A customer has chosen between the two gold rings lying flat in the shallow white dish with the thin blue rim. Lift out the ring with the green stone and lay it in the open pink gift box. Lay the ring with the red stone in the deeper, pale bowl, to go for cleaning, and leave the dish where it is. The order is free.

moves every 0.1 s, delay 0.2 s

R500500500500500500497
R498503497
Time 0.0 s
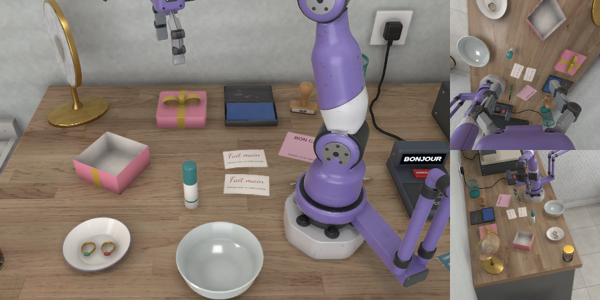C539 R476589420500600500462500593082

R494509493500502500487
R488518486500503500500
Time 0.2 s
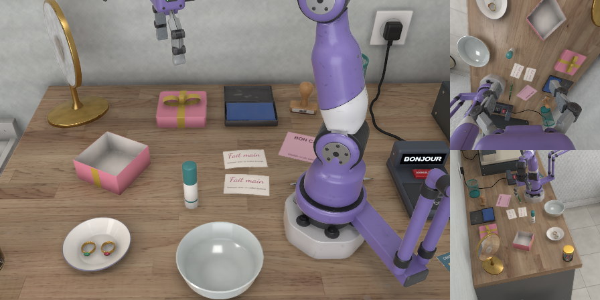C539 R475589420500600500462500593082

R482527478500505500478
R479532473500506500500
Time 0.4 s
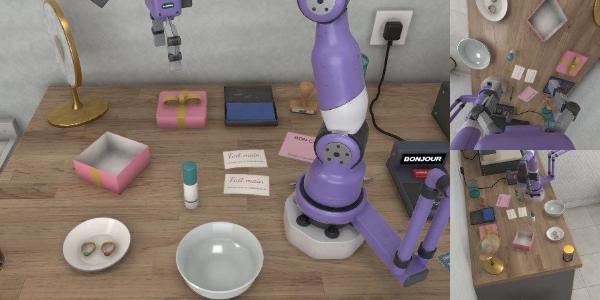C539 R474592418500600500464500593075

R477534471500506500489
R476535471500506500500
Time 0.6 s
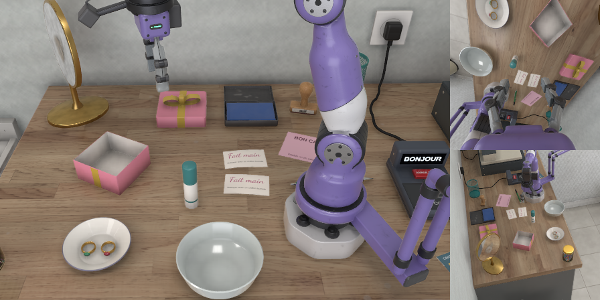C539 R469598412500600500468500595058

R477535471500506501489
R477535471500506501500
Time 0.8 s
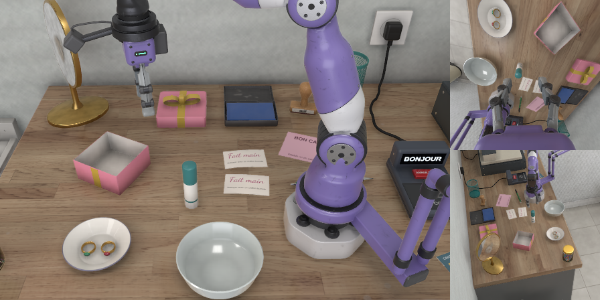C539 R463608404501600500473500596049

R476535471500506501490
R476535471499507501500
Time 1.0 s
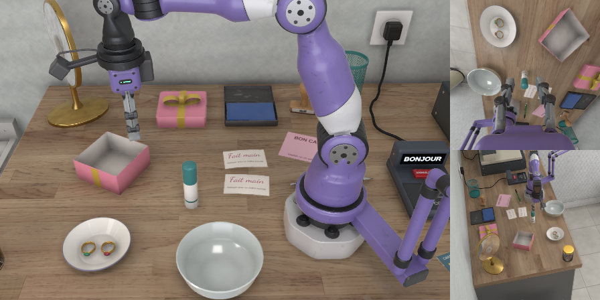C539 R459614399500600501477500597039

R476536471499507501500
R476537472499506501500
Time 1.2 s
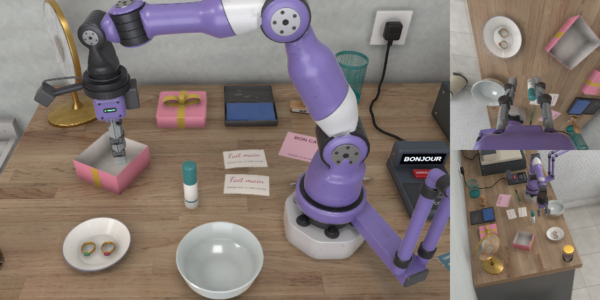C539 R452624391500600501483499598030

R477537473499506501500
R481537476500506501500
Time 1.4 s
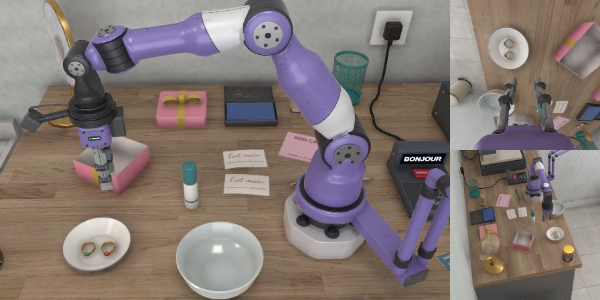C539 R447632385500600500487500599030

R485535481500505501500
R490528488
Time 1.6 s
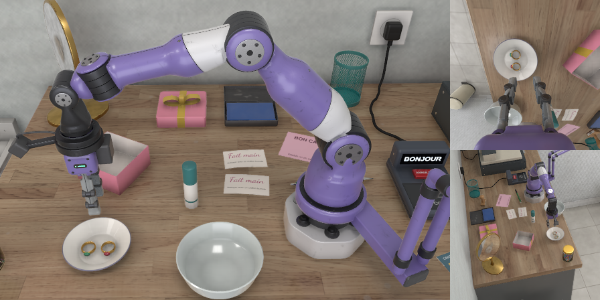C539 R444638381500600500491500600030

R495519495
R498511498
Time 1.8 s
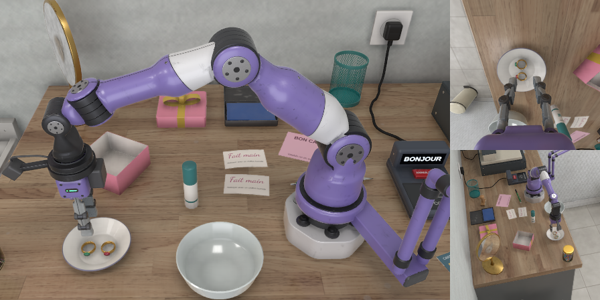C539 R441647377500600501494499600030

hold
R499501500
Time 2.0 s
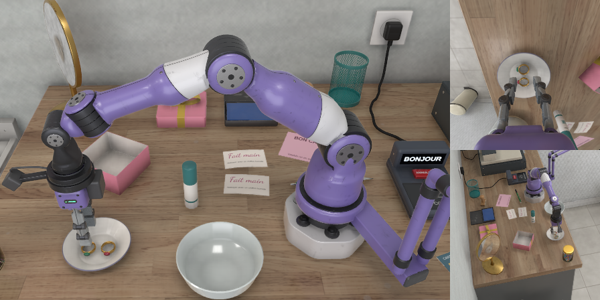C539 R440649376500600500494500600030

hold
hold
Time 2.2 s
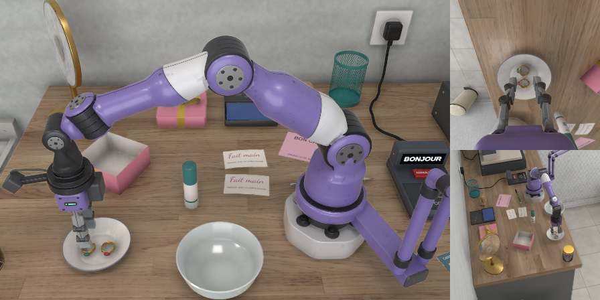C539 R440649376500600500494500600030

R500501500500501500500
R500505499500503500500
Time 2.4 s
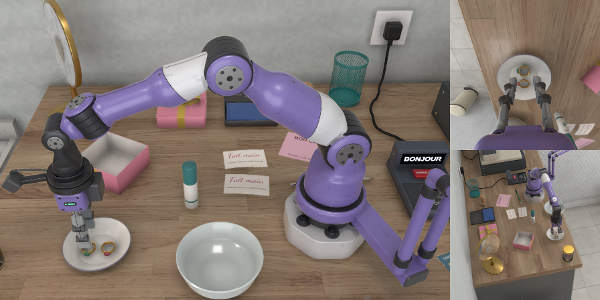C539 R440649376500600500494500600030

R499511499500505500500
R499515499500506500500
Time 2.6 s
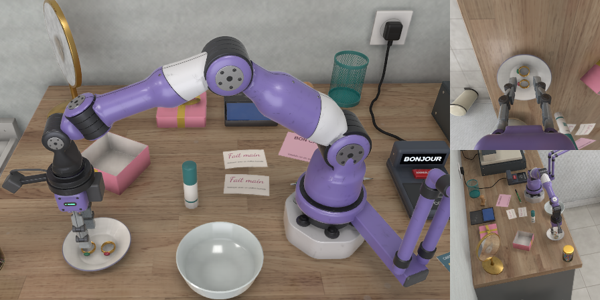C539 R440650376500600500495500600030

R499515499500505500500
R500512499
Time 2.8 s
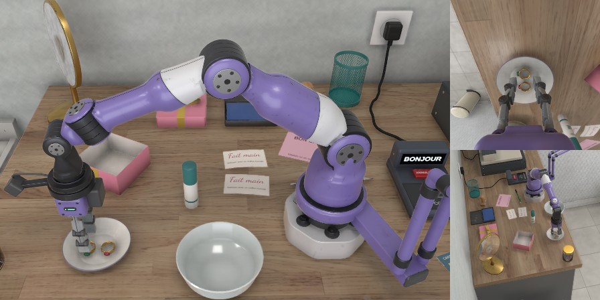C539 R440654376500600500501500600030

R500507500
R500504500
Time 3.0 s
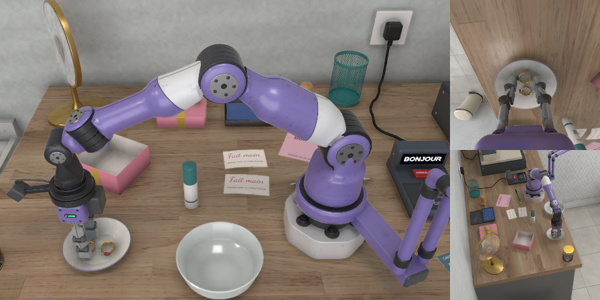C539 R439656376500600500503500600030

hold
hold
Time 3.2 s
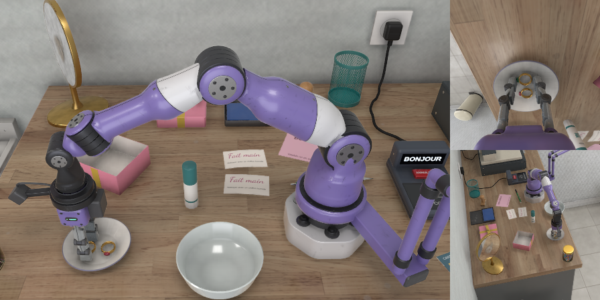C539 R440657376500600500503500600030

R500499500500500500470
hold
hold
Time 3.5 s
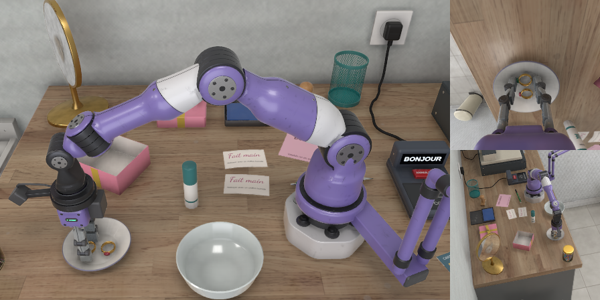C539 R440658376500600500503500600030

hold
hold
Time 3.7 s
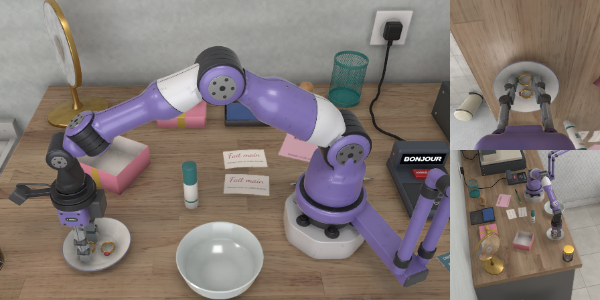C539 R440657376500600500503500600025

hold
hold
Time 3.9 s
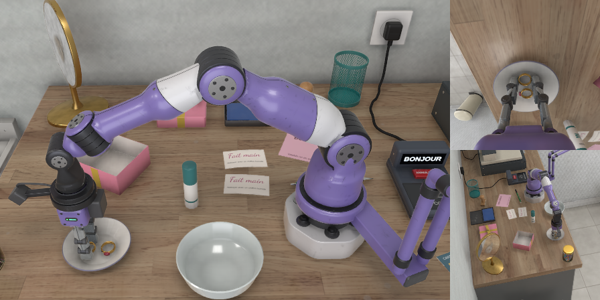C539 R440657376500600500503500600023

hold
R500493501
R500484503
R500474510
R500467520
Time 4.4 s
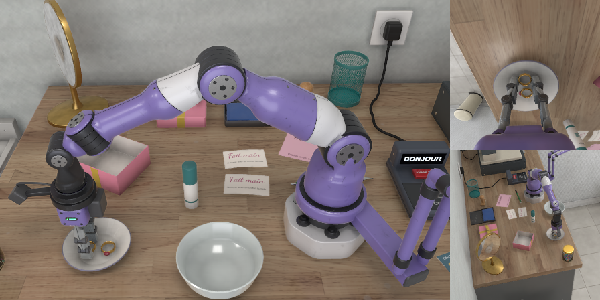C539 R440656376500600500503500600023

R500471532
R500479541
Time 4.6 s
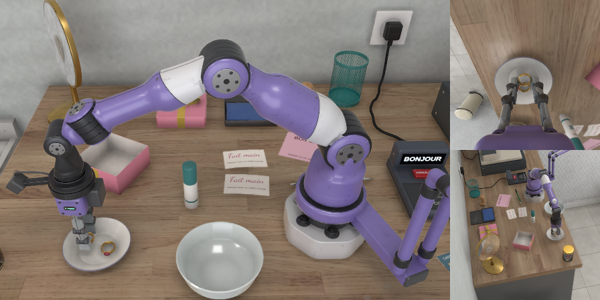C539 R440649379499600500503500600023

R500488546
R500495549
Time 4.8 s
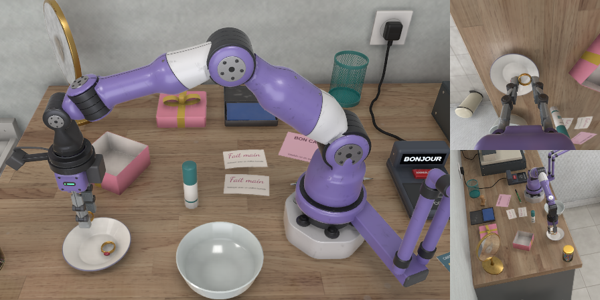C539 R440644385500600500503500600023

R499498550
R499500549
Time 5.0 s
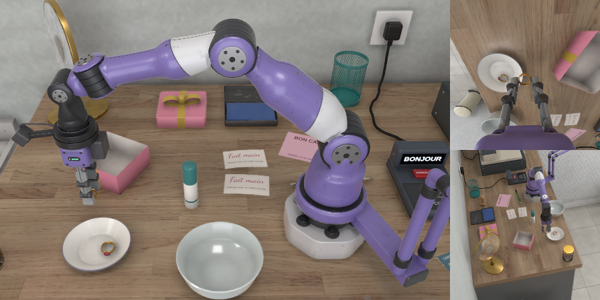C539 R440641395500600500503500600023

R500501548
R500503546
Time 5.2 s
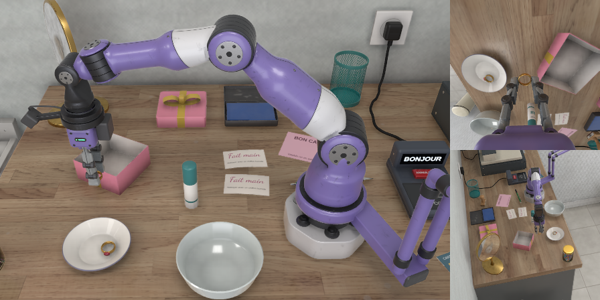C539 R440640406500600500503500600023

R500506539
R500509529
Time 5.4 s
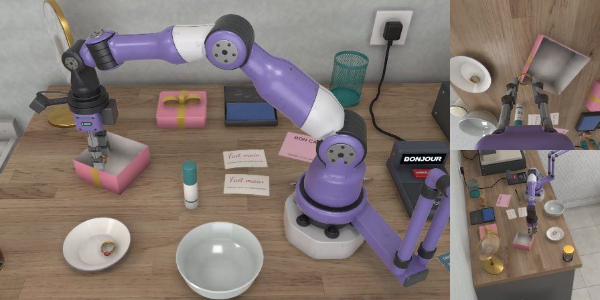C539 R440640416500600500503500600023

R499509516
R499507507
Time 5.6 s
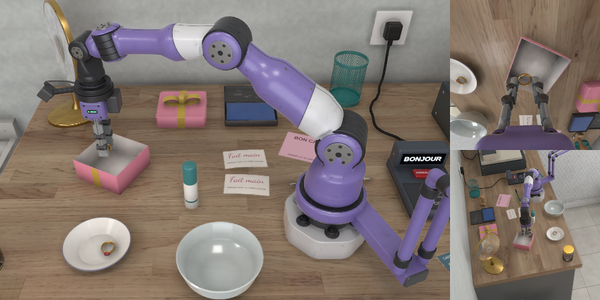C539 R440641427500600500503500600023

R500504502
hold
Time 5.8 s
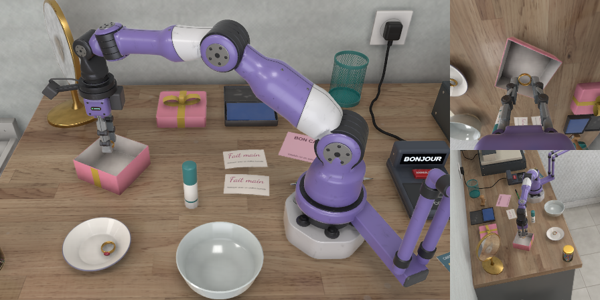C539 R440643429500600500503500600023

hold
hold
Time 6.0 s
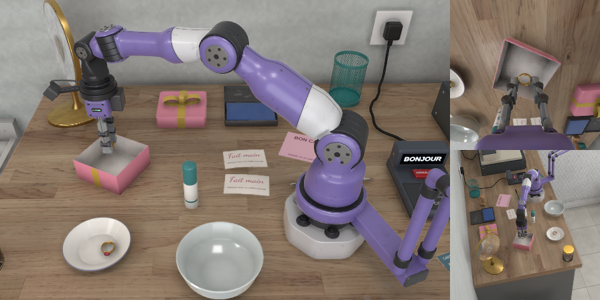C539 R440644430500600500503500600023

R500506500
R500513500
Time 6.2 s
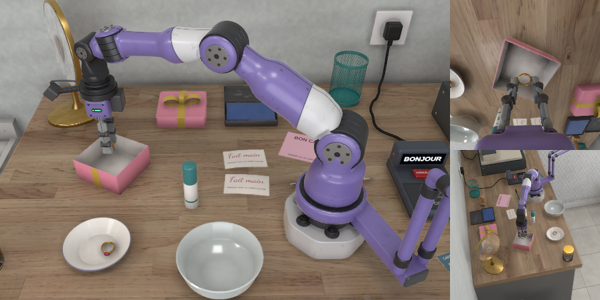C539 R440644430500600500503500600023

R500521500
R500527500
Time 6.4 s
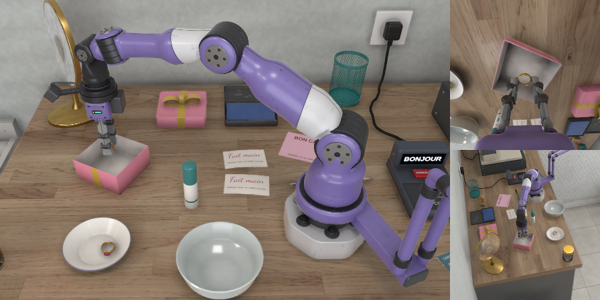C539 R440646430500600500503500600023

R500525499
R500519499
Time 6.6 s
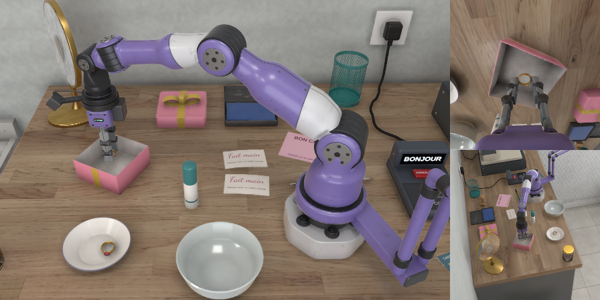C539 R440651430500600500503500600023

R500511500
R500506500500500500510
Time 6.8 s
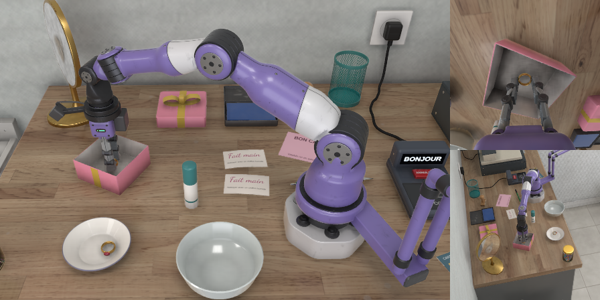C539 R440656429500600500503500600023

R500502500500500500507
hold
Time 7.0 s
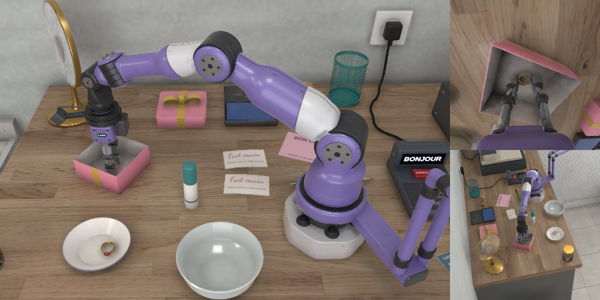C539 R440659430500600500503500600023

hold
hold
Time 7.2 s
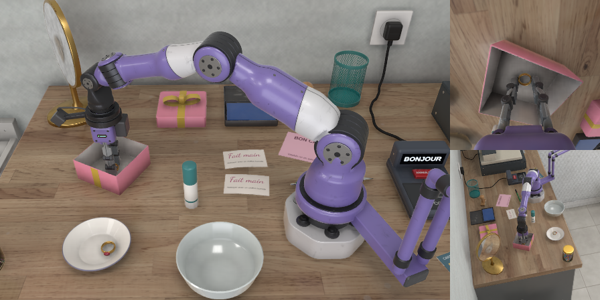C539 R440659429500600500503500600033

hold
hold
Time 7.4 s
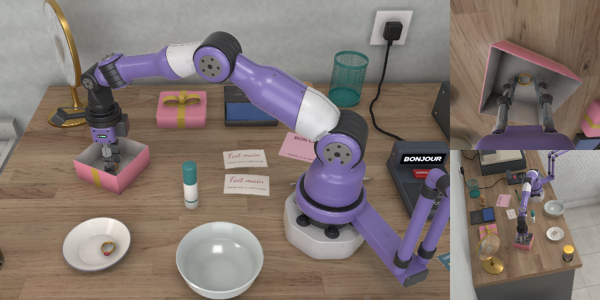C539 R440659429500600500503500600030

hold
R500492500
R501482499
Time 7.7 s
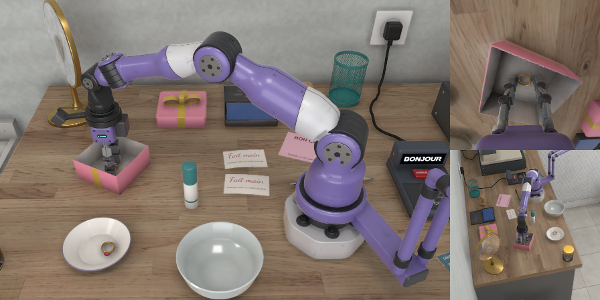C539 R440659429500600500503500600030

R503470494
R506462487
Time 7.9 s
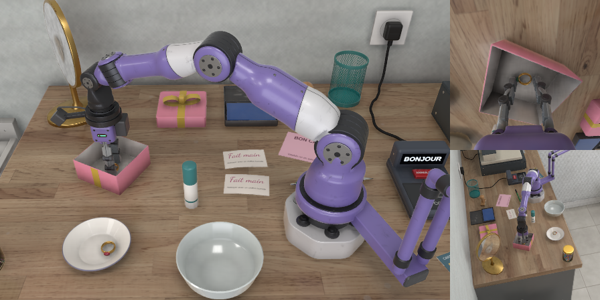C539 R440657429500600500503500600031

R510466475
R515476463
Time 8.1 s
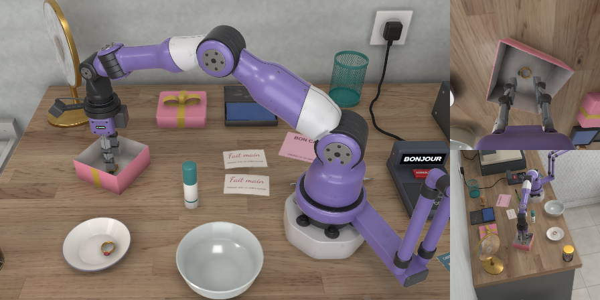C539 R441649428499600500503500600030

R517489455
R515499451
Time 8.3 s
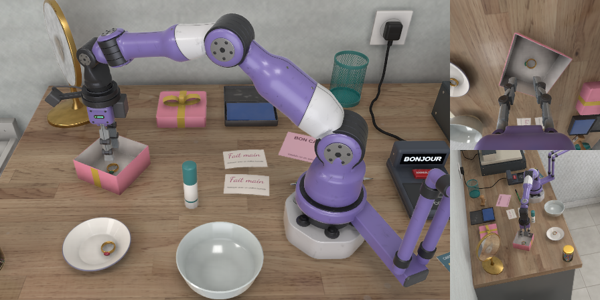C539 R442643423499600501503499600030

R511502449
R506503449
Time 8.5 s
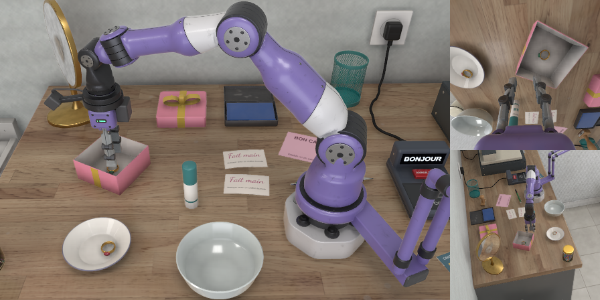C539 R446640414499600501503499600030

R500504448
R496506449
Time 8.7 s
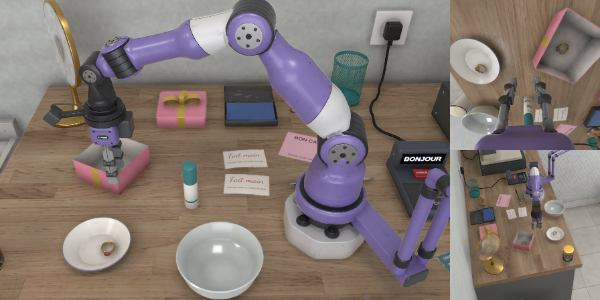C539 R449640400499600501503499600030

R495512457
R495517466
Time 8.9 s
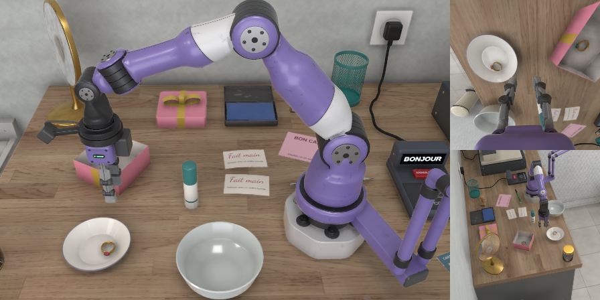C539 R449641391500600501503499600030

R497517479
R499514492
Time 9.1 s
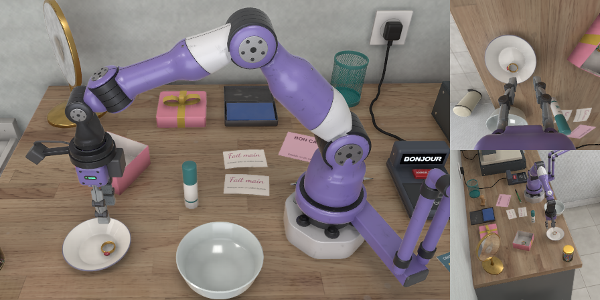C539 R448643382500600501503499600030

R500509498
hold
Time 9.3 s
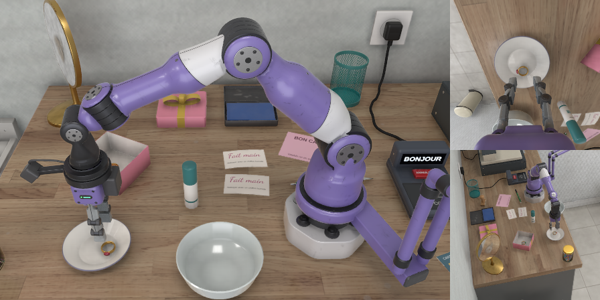C539 R447647377500600501503499600030

hold
hold
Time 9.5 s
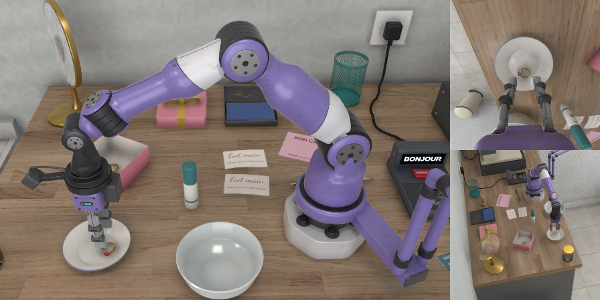C539 R447649376500600500503500600030

hold
R500506500
R500512500
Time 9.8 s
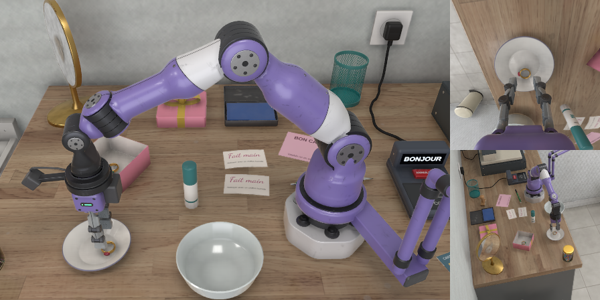C539 R447649376500600500503500600030

R500515499
R500516499
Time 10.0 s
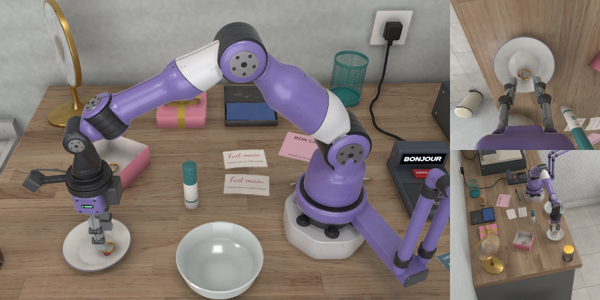C539 R447651376500600500503500600030

R500512500
R500507500
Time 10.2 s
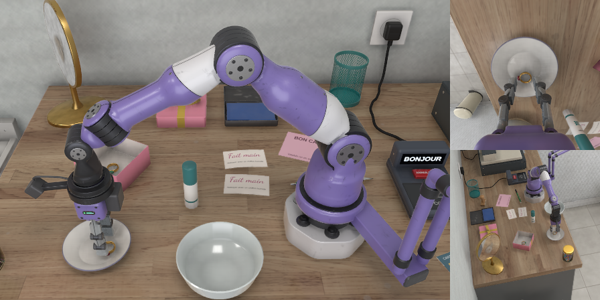C539 R447656376500600500503500600030

R500503500
hold
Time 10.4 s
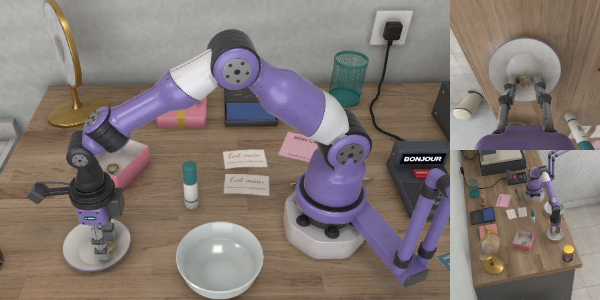C539 R447657376500600500503500600031

hold
R500500500500500500470
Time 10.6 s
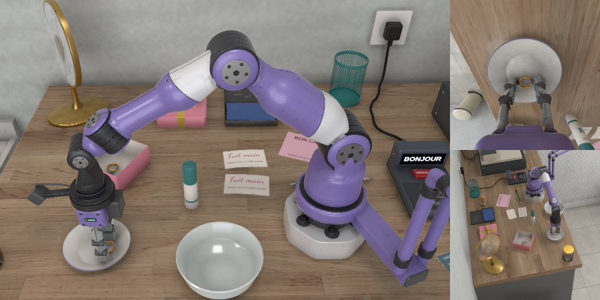C539 R447658376500600500503500600031

hold
hold
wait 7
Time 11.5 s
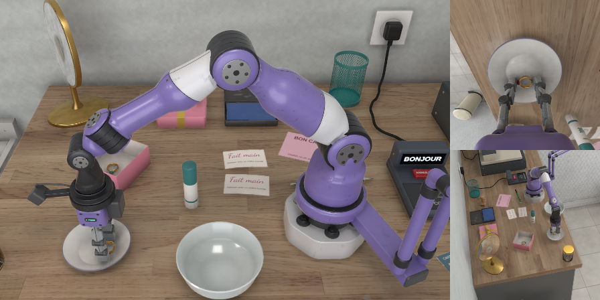C539 R447658376500600500503500600028

hold
hold
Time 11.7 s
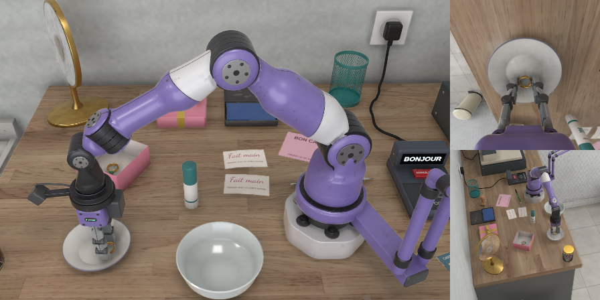C539 R447658376500600500503500600024

R501491500
R504481500
R513471497
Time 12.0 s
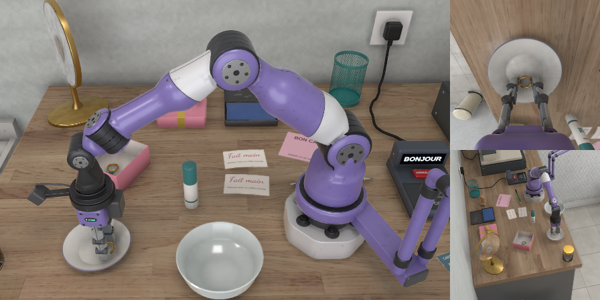C539 R447658376500600500503500600023

R524465494
R537471492
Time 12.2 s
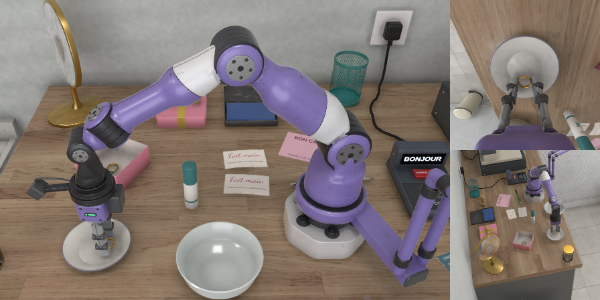C539 R448653376500600500503500600023

R547481490
R552490489
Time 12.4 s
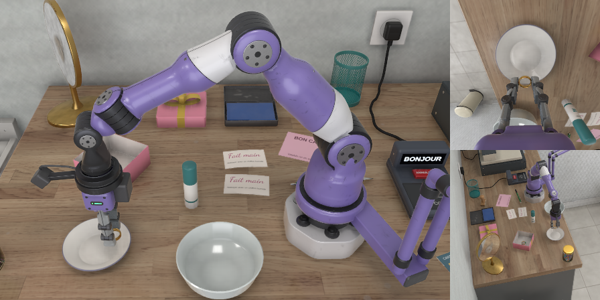C539 R453646375499600500503500600023

R553496489
R553500489
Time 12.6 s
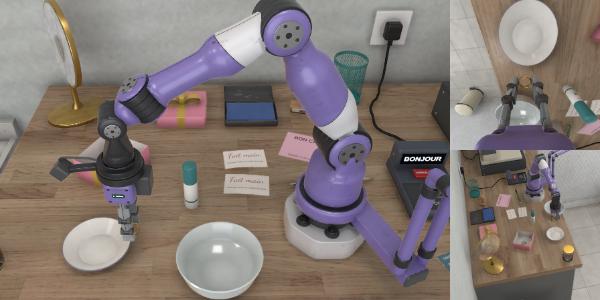C539 R463641372499600500503500600023

R552502489
R544505490
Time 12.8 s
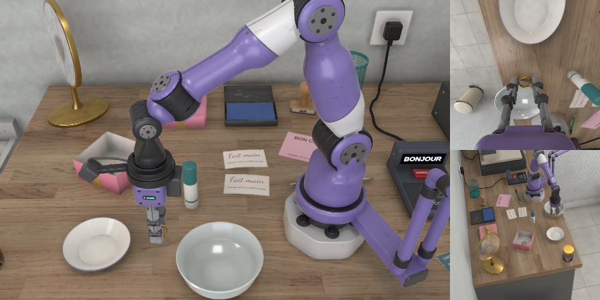C539 R474640370498600500503500600023

R534508492
R521509495
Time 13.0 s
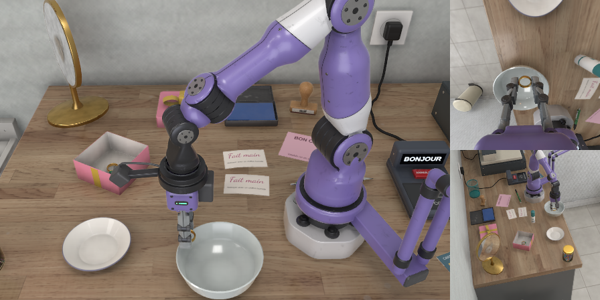C539 R486640367499600501503500600023

R510507498
R503504499
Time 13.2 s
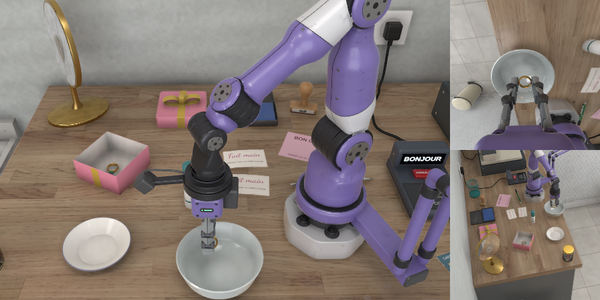C539 R494642365499600501503500600023

hold
R500500500
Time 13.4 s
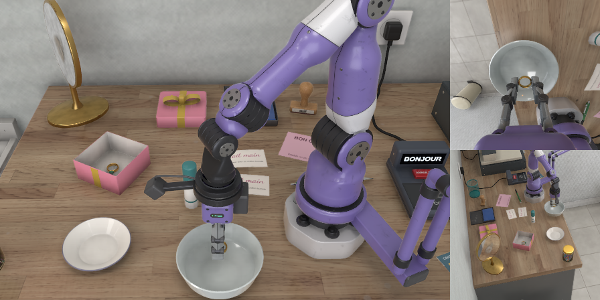C539 R496644365500600500503500600023

hold
R500501500
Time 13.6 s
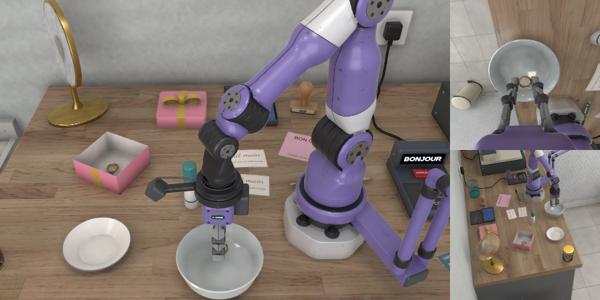C539 R496644365500600500503500600023

R500506500
R500512500
R500521500
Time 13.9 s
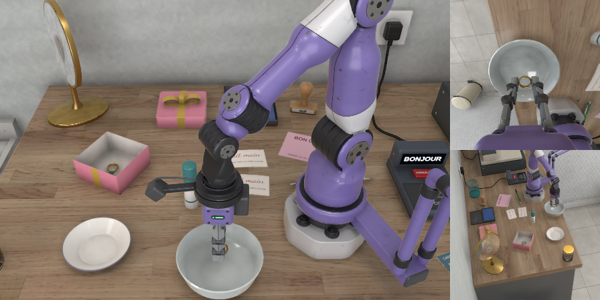C539 R496644365500600500503500600023

R500527500
R500524500
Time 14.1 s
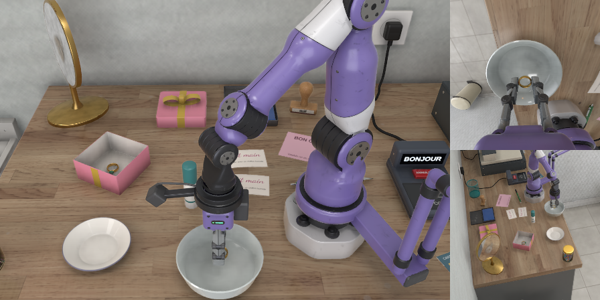C539 R496648365500600500503500600023

R500518500
R500511500
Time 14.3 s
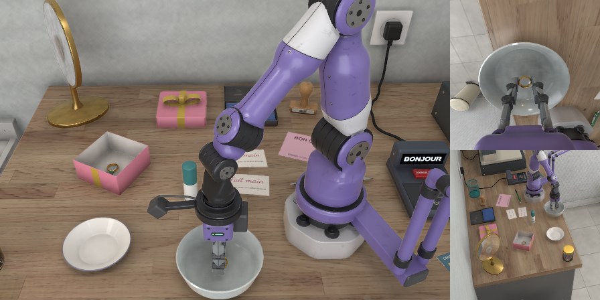C539 R496654365500600500503500600023

R500506500500500500510
R500502500500500500507
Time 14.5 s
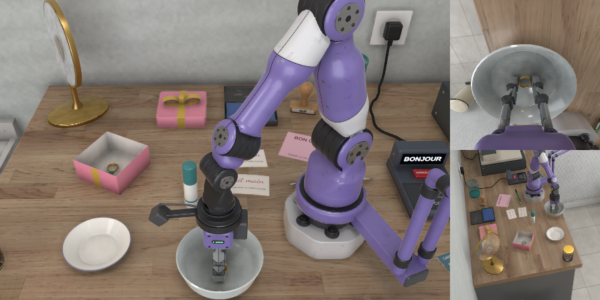C539 R496658365500600500503500600023

hold
hold
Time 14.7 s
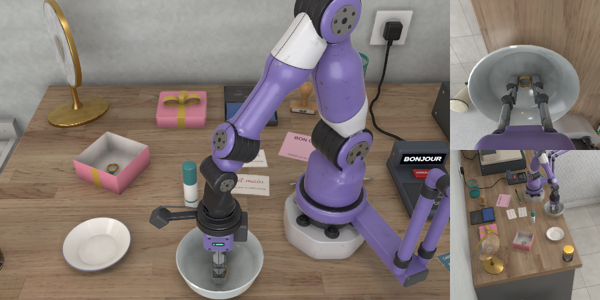C539 R496659365500600500503500600023

hold
hold
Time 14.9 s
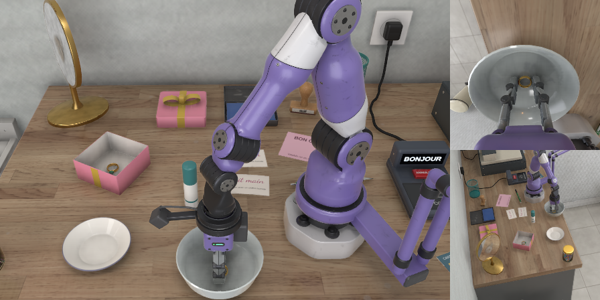C539 R496659365500600500503500600031

hold
hold
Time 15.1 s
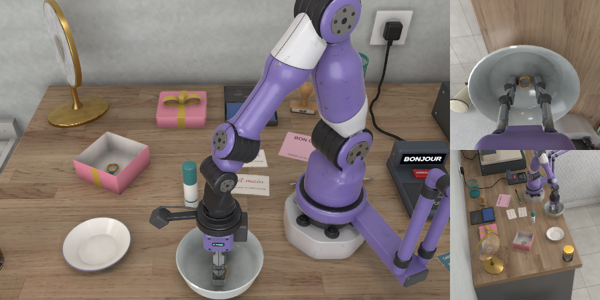C539 R496659365500600500503500600031

R500491500
R500480500500500500522
R500466500
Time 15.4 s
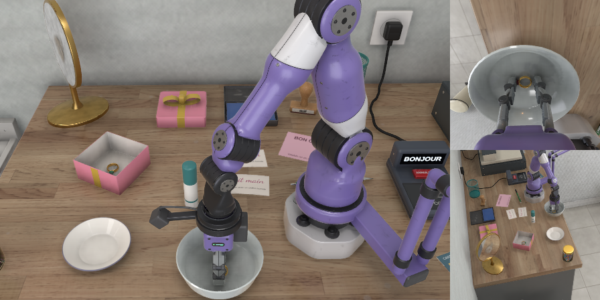C539 R496659365500600500503500600031

R500455500500500500540
R500453500500500500540
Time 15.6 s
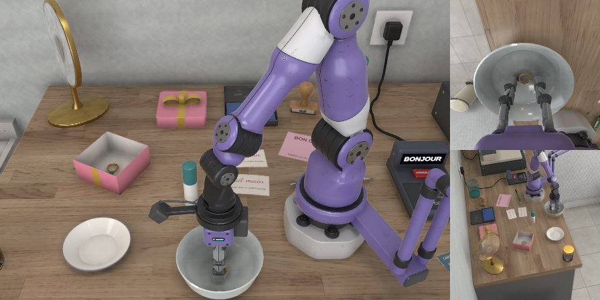C539 R496654365500600500503500600031

R500457500500500500540
R500469500500500499520
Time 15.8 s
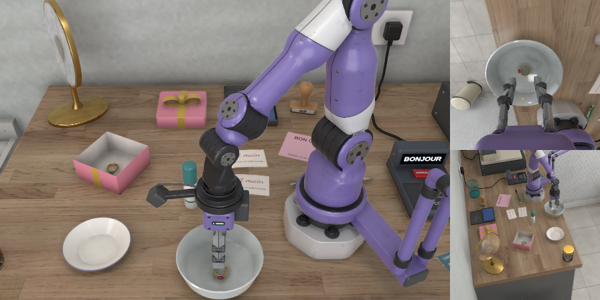C539 R496642365499600500503500600050

R500482500
R500492500
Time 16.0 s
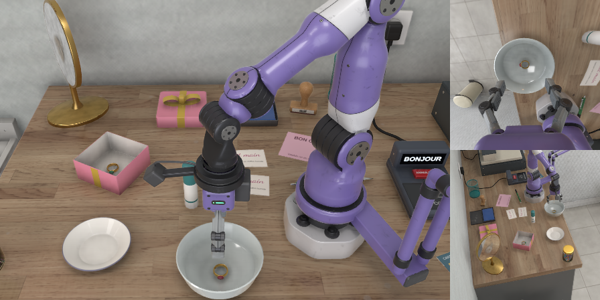C539 R496635365499600500503500600071

R500497500
hold
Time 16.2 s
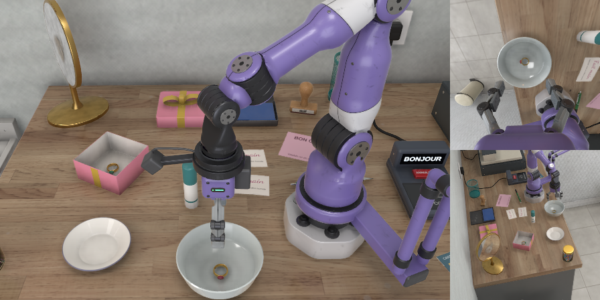C539 R496630365500600500503500600078

hold
hold
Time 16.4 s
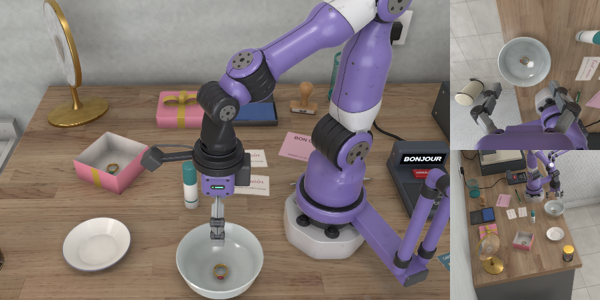C539 R496630365500600500503500600082

hold
hold
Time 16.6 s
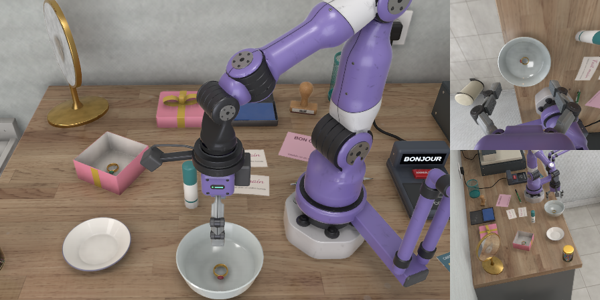C539 R496630365500600500503500600082

hold
hold
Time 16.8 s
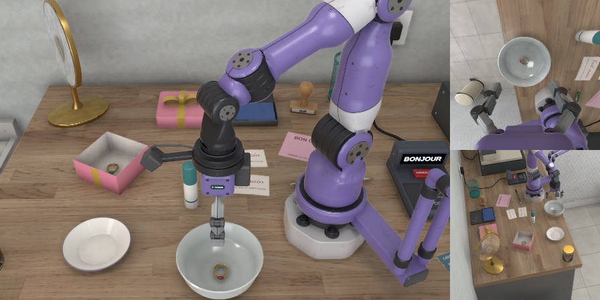C539 R496630365500600500503500600082

hold
hold
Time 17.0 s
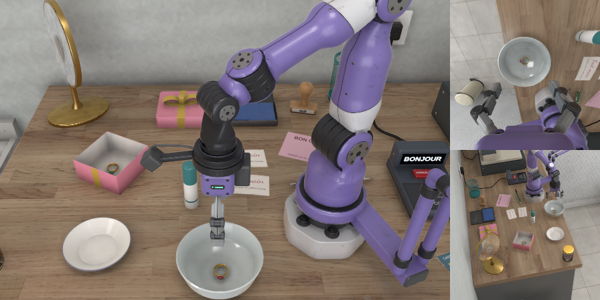C539 R496630365500600500503500600082

hold
hold
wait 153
done
